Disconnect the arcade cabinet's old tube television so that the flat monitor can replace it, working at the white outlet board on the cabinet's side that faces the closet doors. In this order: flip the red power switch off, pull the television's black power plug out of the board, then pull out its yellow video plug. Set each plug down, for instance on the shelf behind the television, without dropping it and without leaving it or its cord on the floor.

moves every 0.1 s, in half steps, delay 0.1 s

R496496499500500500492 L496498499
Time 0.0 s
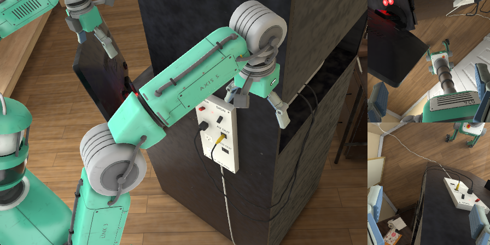C550 R516645374500600500423500564116e447621335 L415647449500600500577500436116e338622426

R498506506501504496500
R501524514504510490476
R502550528509518481500
R506576542515528471461
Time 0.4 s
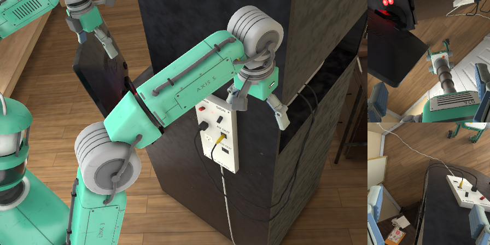C550 R517649377505600502427502568111e444620336 L415647449500600500577500436116e338622425

R503592548523534464500
R499598547529536464484
R493598542535536466500
R490600539541534472481e436502524
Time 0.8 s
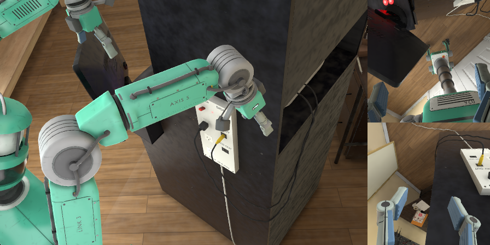C550 R519668386527595513444505583064e427617339 L415647450500600500577500436116e338622426

R484598537545536476500
R480598535548540481480
R471594536553542488500
R464586535559546493478
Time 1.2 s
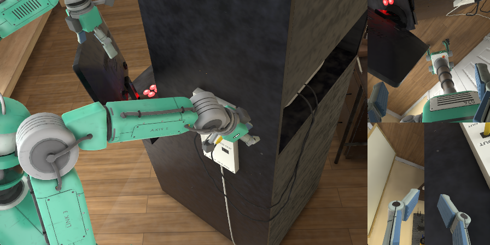C550 R516690394550581530468484594032e416618343 L415647450500600500577500436116e338622425

R453566539564548503500
R444546544568548514486
R438526544570544523500
R433512540572540530500
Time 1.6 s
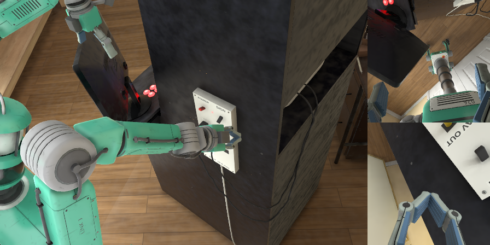C550 R507705403562564544502442582000e425615335 L414647450500600500577500436116e338622425

R436500540572538536500e618520438
R442494540569536539500
R446494541570532542500
R450494539571532543500
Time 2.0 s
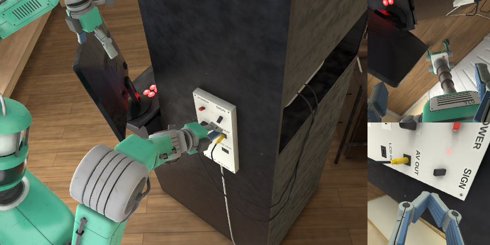C550 R492707413562553558544415529000e449618321 L415647449500600500577500436116e338622425

R454494537568532546500
R457492534567530548500
R457492529567528551500
R458492524566528552500
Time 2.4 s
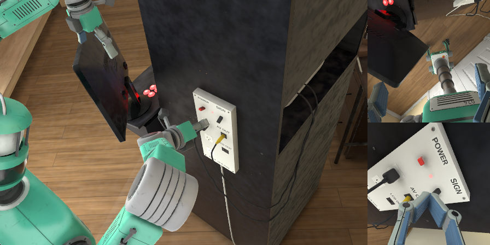C550 R483706421561542568572436475000e468629320 L415647449500600500577500436116e338622425

R462490523562528551500
R465490520560526550500
R471490512547520541500
R481492507530512526500e514522515
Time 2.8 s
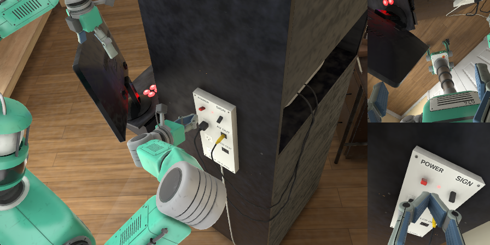C550 R475705425561533572579486440000e479641325 L415647450500600500577500436116e338622425

R489494504517506514500
hold
R496498499
hold
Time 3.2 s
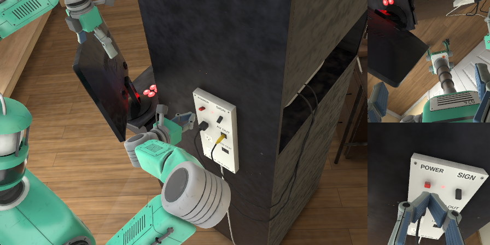C550 R474704426561531573577500436000e481644326 L415647449500600500577500436116e338622425

hold
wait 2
R493494499
hold
hold
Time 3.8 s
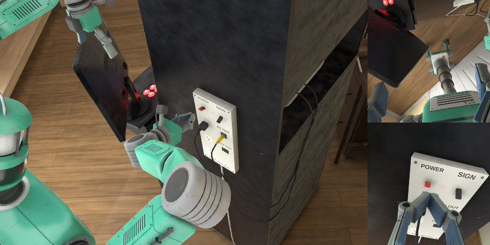C550 R474704426561531573577500436000e481643326 L415647449500600500577500436116e338622425

hold
R507490514501500498500
R517484526503502497500
R524482534
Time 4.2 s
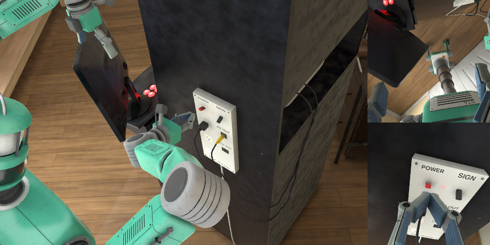C550 R474703427561531573577500436000e481643327 L415647449500600500577500436116e338622425

R527484536503502497500
R525492532
R519504524503500497500
R509512514
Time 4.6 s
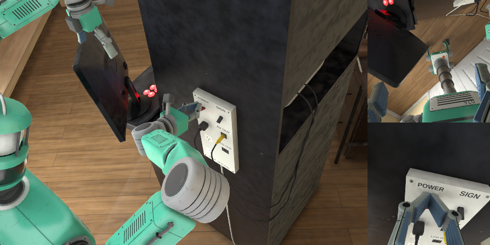C550 R479701434563528573576500435000e481645330 L415647449500600500577500436116e338622425

R500516503
R496516499
R493516496
R485514487495500506508
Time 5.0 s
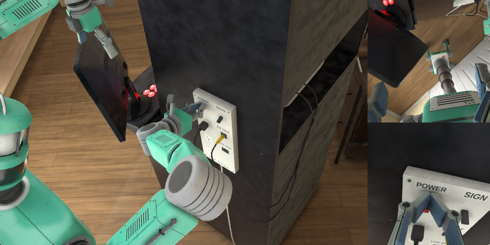C550 R482704436563527573576500435000e482647332 L415647449500600500577500436116e338622425

R477508478489500509510
R471500472485500511500
R471506472481500515524
R483518483480500517500
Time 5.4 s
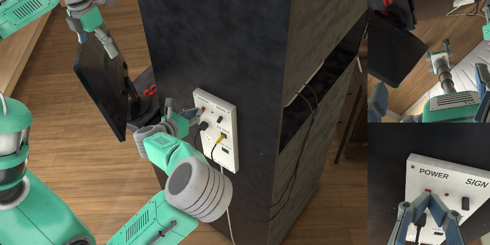C550 R478707432561535571576500435000e482646330 L415647450500600500577500436116e338622425

R494530495479500519525
R500532503479500519500
R499530502479500519508
R496530499479500519500
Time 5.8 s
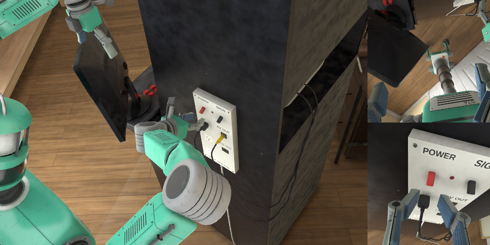C550 R477713430555554564576500435032e481645329 L415647449500600500577500436116e338622425

R496528499480500517504
R497522500483500514500
R497516500488500511500e496500510
Re496500507
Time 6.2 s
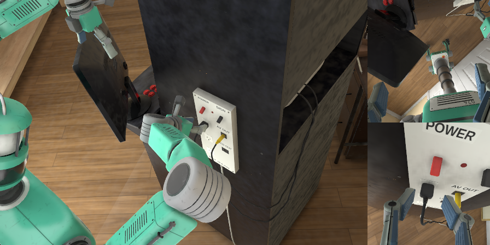C550 R477720430547569555576500435044e481646330 L415647449500600500577500436116e338622425

R496498499
hold
hold
hold
hold
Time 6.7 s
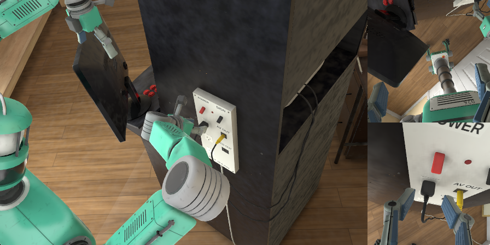C550 R477721430545571553576500435044e481645331 L415647449500600500577500436116e338622425

R502506507498500499497
R508514512497500500495
R511518515
R512518516
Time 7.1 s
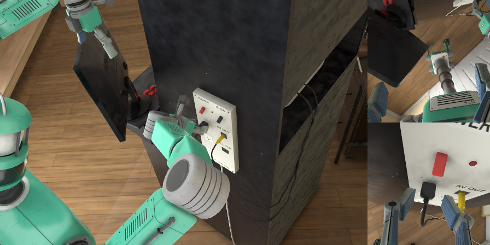C550 R478723432545572552576499435044e481646332 L415647449500600500577500436116e338622425

R510518516
R507514514
R502506507
R499498502
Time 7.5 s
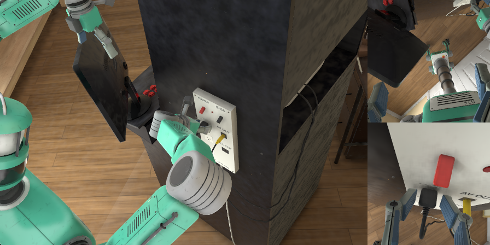C550 R481728435545572552576500435039e482649336 L415647449500600500577500436116e338622425

hold
R496496499500500500461
hold
hold
hold
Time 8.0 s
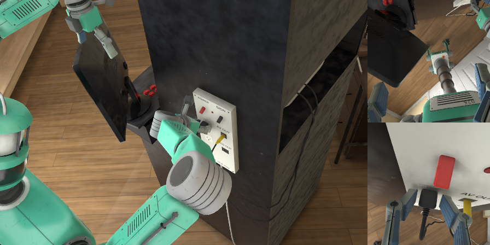C550 R481728435545572552576500435030e482650336 L415647449500600500577500436116e338622425

hold
hold
R497496497
R491496489
R483496480
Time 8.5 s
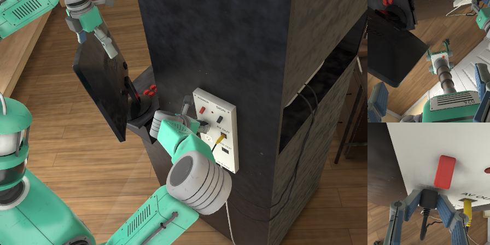C550 R481728435545572552576500435026e482650336 L415647450500600500577500436116e338622425

R474496472
R468494461497498500500
R475490449495494503500
R498482451493488505500
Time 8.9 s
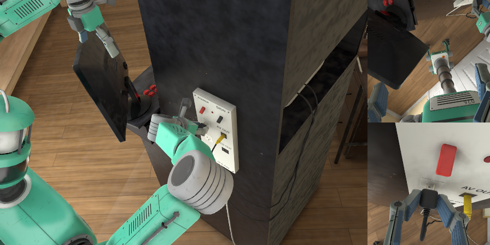C550 R479728434546572553576500435026e482648334 L415647451500600499577500436116e338622425

R525476447491480508500
R542472439486474509500
R553470432486468509500
R556472435488466508500
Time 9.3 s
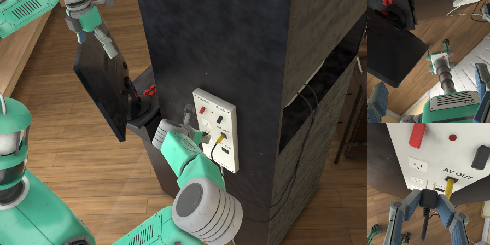C550 R482723420534578553585499447026e487648316 L415647450500600500577500436116e338622425

R561480442492464503500
R566486451493462499500
R568488458493462499500
R568490458494462500500
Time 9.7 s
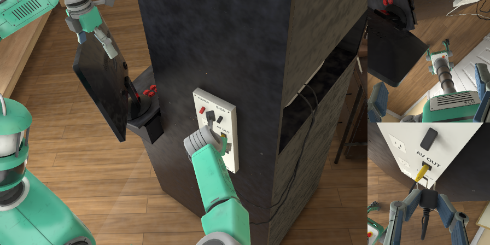C550 R494720408518582555595500468026e492657294 L415647449500600500577500436116e338622425

R569492457497462500500
R569494457500462500500
R572496459503462500500
R574500461506462500500
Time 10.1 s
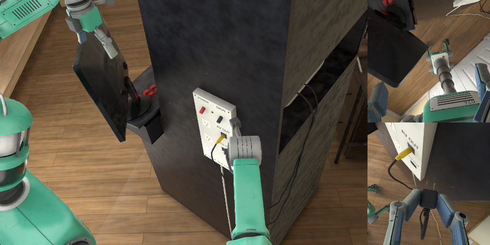C550 R512718397500583556600501499026e496669284 L415647449500600500577500436116e338622426

R572504462508464499500
R576504465513464501500
R581504480516468503500
R585506500520476504500
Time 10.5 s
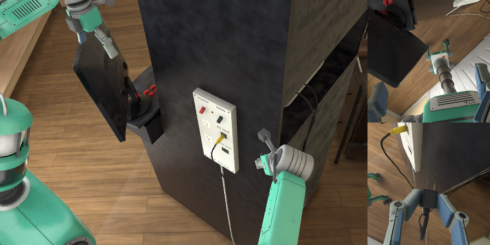C550 R529719389483579559596501526026e498678282 L415647449500600500577500436116e338622426

R576504529524490505500
R561502548524502505500
R542498547520506504500
R522496532514506502500e510530538
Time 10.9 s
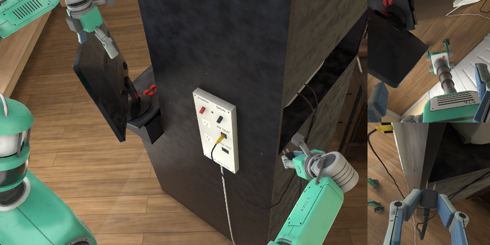C550 R547721394473567569593501536026e502684295 L415647449500600500577500436116e337622426

R508496515507504501500
R500496503
hold
hold
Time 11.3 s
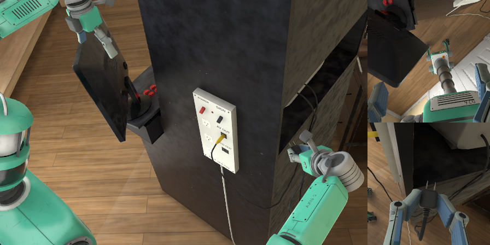C550 R551722398473562574594500534026e503687299 L415647449500600500577500436116e337621426

hold
hold
hold
R496494499
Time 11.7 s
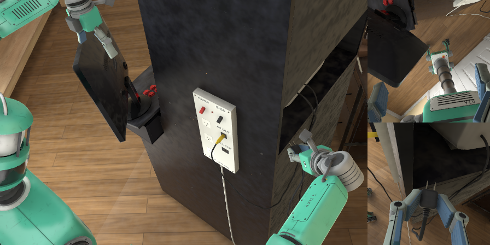C550 R551722398473562574594500534026e503687299 L415647449500600500577500436116e337621426

hold
hold
hold
hold
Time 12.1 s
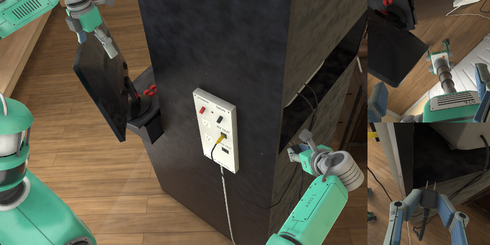C550 R551721398473562574594500534026e503687299 L415647449500600500577500436116e337621426

hold
hold
hold
R504498514506502500500
R516502530511506502500e507530538
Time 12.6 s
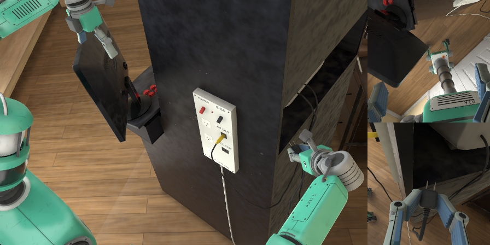C550 R551721398473562574594500534026e503687299 L415647449500600500577500436116e337621426

R528506551519508506500e508556560
R537510567526512507500e505566576
R537514577527514505500e498566588 Le514506499
R530514584527516505500e488564599
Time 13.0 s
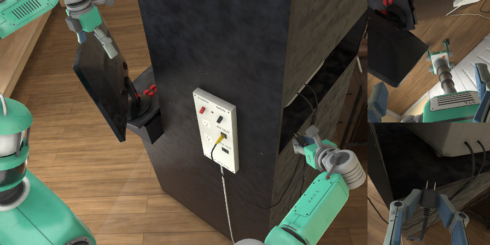C550 R556723406475553581595500530026e504696309 L415647449500600500577500436116e337621426

R519514585524516505500e480558599
R507516583523516504500e477548594
R499518571519514503500e476534582
R494516556514510502500
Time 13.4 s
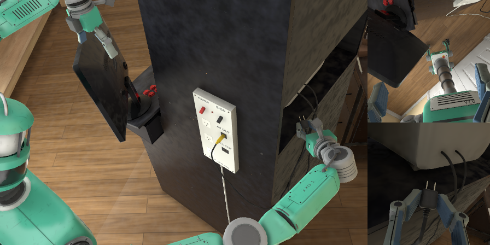C550 R563727425482536592598500519026e501708328 L415647449500600500577500436116e337621425

R490514533
R488512514
R490504502501502498500
R490498496
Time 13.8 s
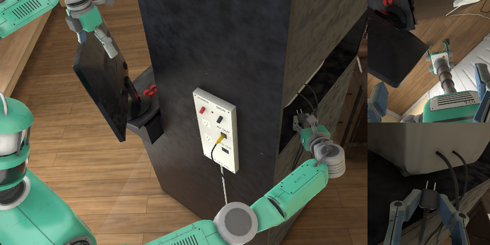C550 R563732435487528595599500514026e497711339 L415647450500600500577500436116e337621425

hold
hold
hold
hold
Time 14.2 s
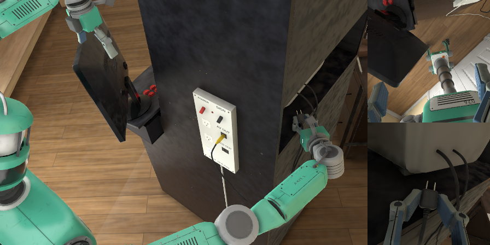C550 R563733436487527595599500513026e498712338 L415647449500600500577500436116e337621425

hold
hold
hold
hold
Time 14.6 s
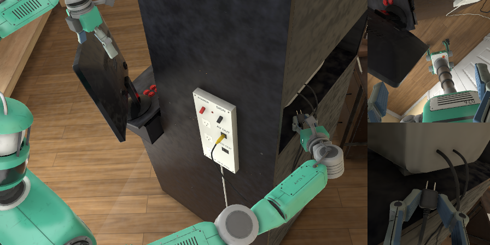C550 R563733436487527595599500513026e498712338 L415647449500600500577500436116e337621425

hold
R488498495
R485500495499500502518
R488500495
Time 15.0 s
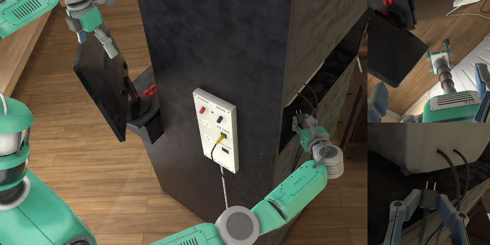C550 R563733436487527595599500513026e498712337 L415647450500600500577500436116e337621425

hold
L494498500
hold
hold
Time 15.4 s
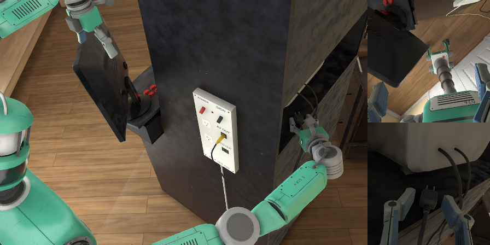C550 R562733436487528595599501513044e498713336 L415647449500600500577500436116e337621425

R493492496
R497476492496500499500
R497458485491498498500
R496448468487494497497
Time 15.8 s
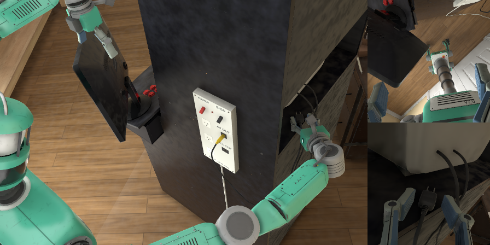C550 R563731435487530595599501514044e498711336 L415647450500600500577500436116e337621425

R491450447483490496492
R480464419478486494500
R467482400476484495491
R458490392474482493500
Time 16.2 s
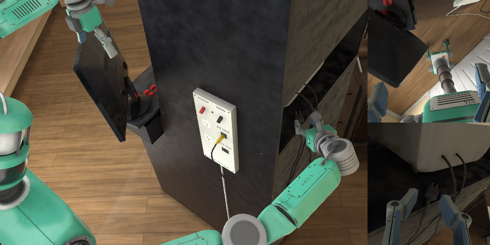C550 R562723422481543588598499521033e502704327 L415647450500600500577500436116e337621425

R450490396474482493500
R438490407473484492500
R427490413468486491500
R421488418468488491500
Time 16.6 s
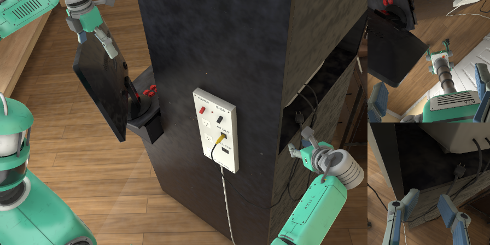C550 R551722400475561575595499533033e504700302 L415647449500600500577500436116e337621425

R417488428469494489500
R411488459473506492500
R406488495477520496500
R409488522483530498500
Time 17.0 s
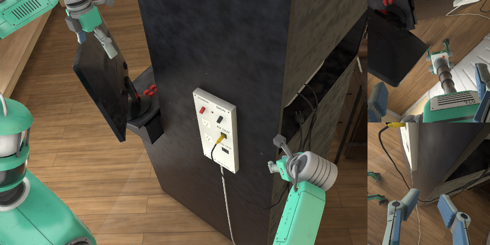C550 R533720388480577561595500531033e502695284 L415646449500600500577500436116e337621425

R415486534489534498500
R419488538491534498500
R423490537494536498500
R433494534500536500500e504494522
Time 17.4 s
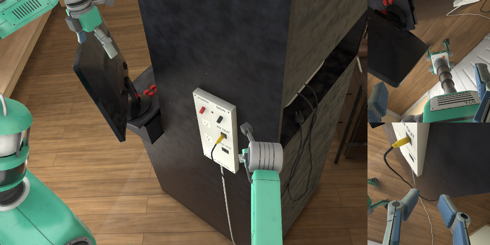C550 R515718395497582556600500506033e501691283 L415647450500600500577500436116e337621426

R440498533506536500500
R447502531508536499500
R450502530511536496500
R450504530513536498500
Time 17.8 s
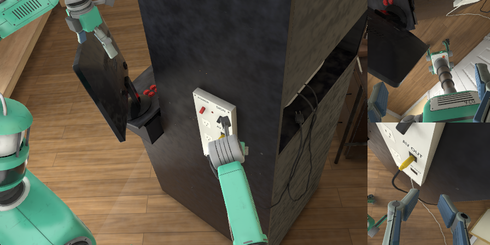C550 R503719402514580558598499478033e502689287 L415647449500600500577500436116e338622425

R451502529513536498500
R455506530511536496500
R458508533511534496500
R467514538512532495500
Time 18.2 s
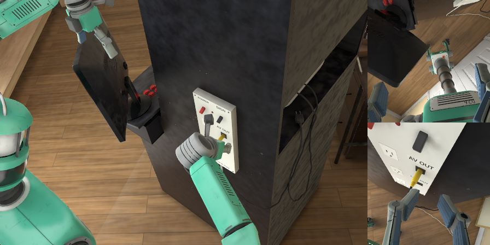C550 R495720408530575559590499456033e503687296 L415647449500600500577500436116e338622425

R477518538511528494500e502510571
R485516532508522494500
R490512523507516495500
R492504512505508497500
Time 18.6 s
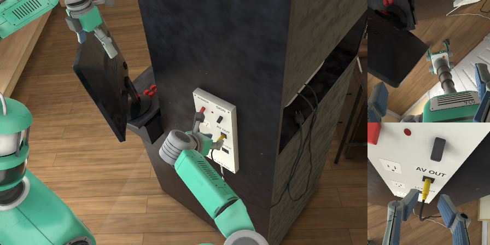C550 R490724417546568557578500437033e503688310 L415647450500600500577500436116e338622425

hold
R497496497500500500500
hold
R499498502500500500497
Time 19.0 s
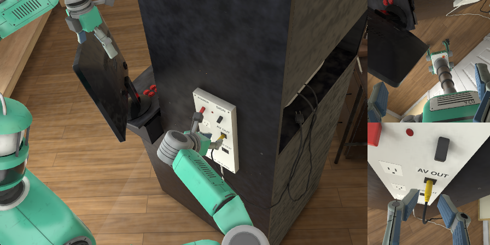C550 R489725418548567557576500435033e503688313 L415647449500600500577500436116e338622425

R502504507
R508512512500500500495
R512516516
R514518517
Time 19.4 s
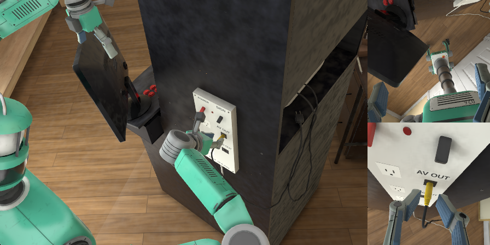C550 R491727420548567557576500435028e503689314 L415647449500600500577500436116e338622425

R514518517
R511514515
hold
R499498502
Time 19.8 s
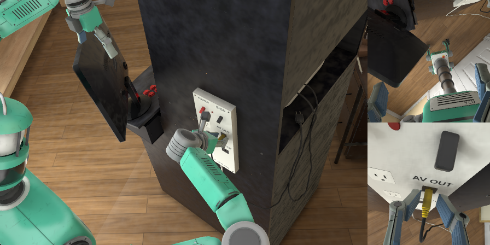C550 R495731423548567556576500435028e503691316 L415647450500600500577500436116e338622425

hold
R496496499500500500473
hold
hold
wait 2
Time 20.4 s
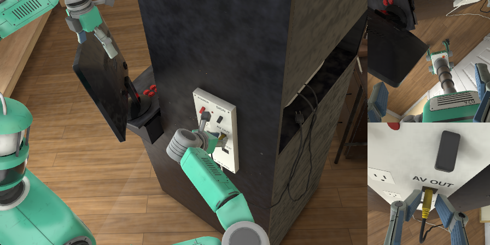C550 R494731423548567557576500435015e503691316 L415647449500600500577500436116e338622425

hold
R494496495
R488496487
R478496476
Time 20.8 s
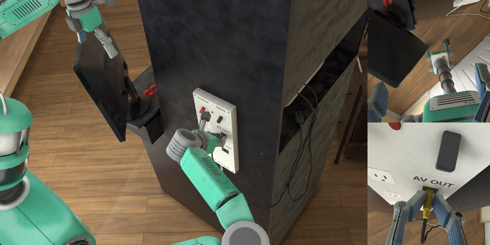C550 R494731423548567557576500435013e503691316 L415647450500600500577500436116e338622425

R472496465
R476490458496494502500
R497480463493484502500
R521482473489476504500
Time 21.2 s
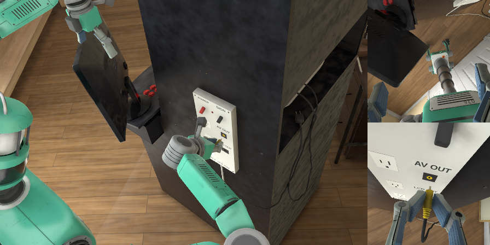C550 R491730417546568558578500438013e504690311 L414646449500600500577500436116e338621425

R534482474488472505500
R535476469489468504500
R531470464489466504500
R531470464489466504500
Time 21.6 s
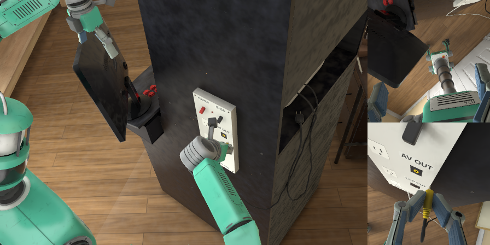C550 R499727410531574560590498457013e503689298 L415647450500600500577500436116e338622425

R532474467488466505500
R535474466488466505500
R533474465488466505500e497510476
R537476463489466504500
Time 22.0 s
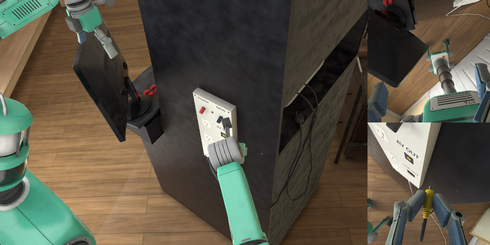C550 R506722404514579559598498478013e502688288 L415647449500600500577500436116e338622425

R544482461493464502500
R554488462499464502500
R561498463504464501500
R567502463507464501500
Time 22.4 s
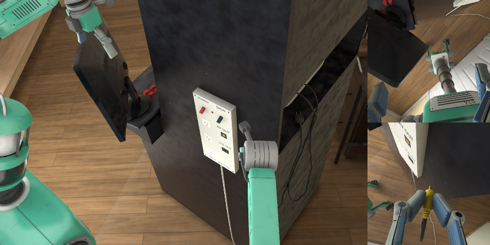C550 R516718395497582557600501504013e501690283 L415647449500600500577500436116e338622425

R570504462508466499500
R575506475513468501500
R578510496519474503500
R576514526524484505500
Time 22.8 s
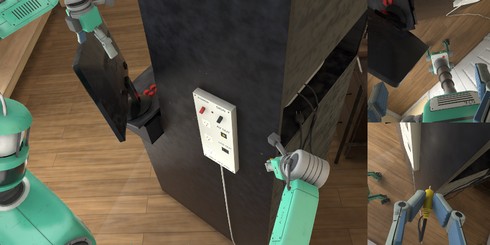C550 R535720388478576561595501533013e501693283 L415647449500600500577500436116e338621425

R571518556529496509500
R558518577531506511500
R541518586527514508500
R523518589523516504500
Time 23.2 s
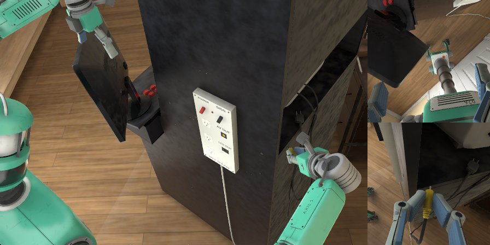C550 R550725401472560575594501535013e504698298 L415647450500600500577500436116e337621425

R508516589519518503500
R499514581514518502500
R493516569510514501500
R491516547507510501500
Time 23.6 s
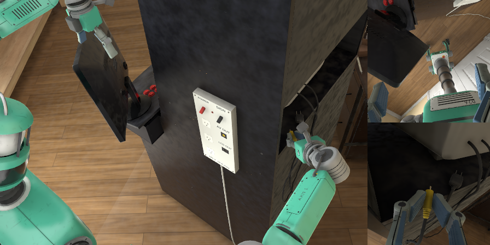C550 R553729419480549585597500523013e504703310 L415647450500600500577500436116e337621425

R491518526503506500500
R491510511
R493504502
hold
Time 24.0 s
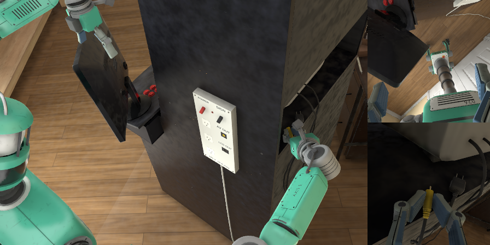C550 R552733424482547586598500520013e504706314 L415647450500600500577500436116e337621425

hold
hold
hold
hold
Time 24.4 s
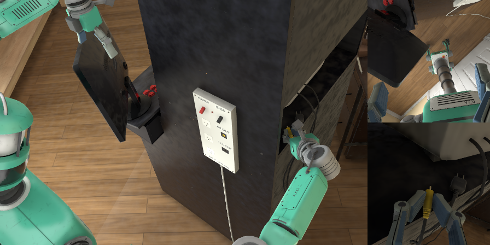C550 R552734424482547586598500520013e504706314 L415647449500600500577500436116e337621425

hold
hold
hold
hold
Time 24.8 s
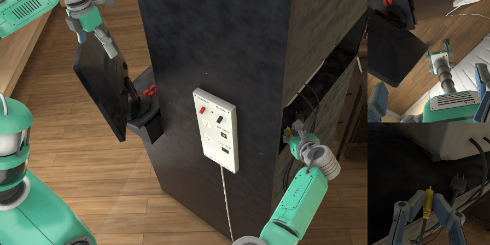C550 R552733424482547586598500520013e504706314 L415647449500600500577500436116e337621425

hold
R491498498
R490500496500500500523
R493500496
hold
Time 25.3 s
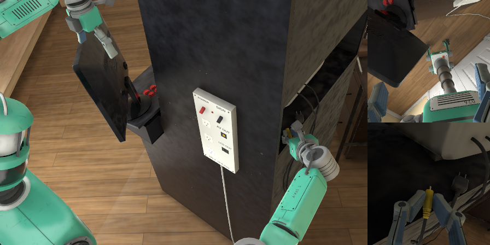C550 R551734424482547586598500520013e504706313 L415647449500600500577500436116e337621425

R494496500
hold
hold
R497492497
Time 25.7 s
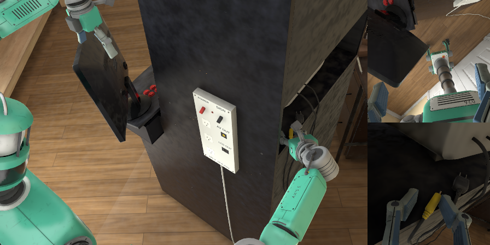C550 R551734424482547586598500520036e504706313 L415647449500600500577500436116e337621425

R501478493498498499500
R503460487494498498503
R505446476490496496500
R509440460489496498512
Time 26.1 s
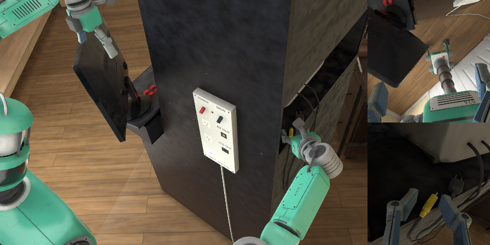C550 R552729422482550585598500521036e504704313 L415647450500600500577500436116e337621425

R510444434489494498500
R508452412489492498518
R506458405490490496500
R505462412491492498503
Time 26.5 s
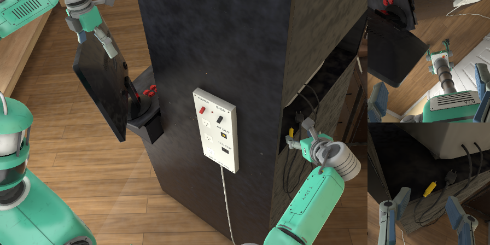C550 R555718406479557579597500526056e504697306 L415647450500600500577500436116e337621425

R504470432491494498500
R501478453494494498500
R497488479
R495494493
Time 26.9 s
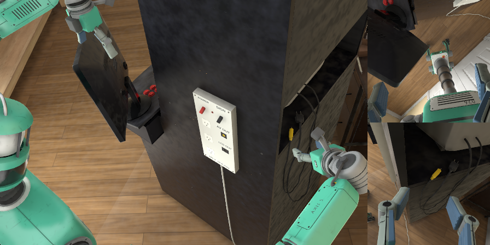C550 R557713393477561575595500530060e504694299 L415647449500600500577500436116e337621425

R494496500
hold
hold
hold
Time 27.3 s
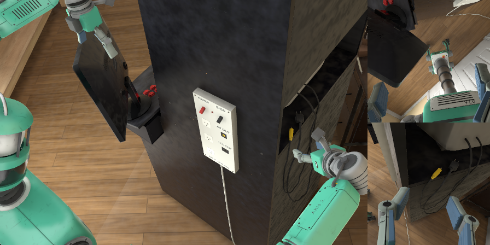C550 R557713393476561575595500530060e504693298 L415647449500600500577500436116e337621425

hold
hold
hold
hold
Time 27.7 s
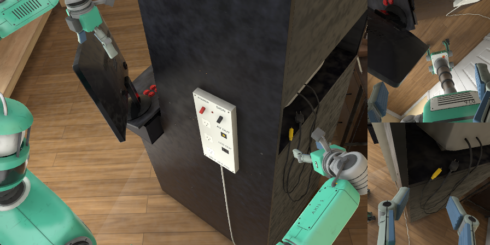C550 R557713393476561575595500530060e504693299 L415647449500600500577500436116e337621425

done
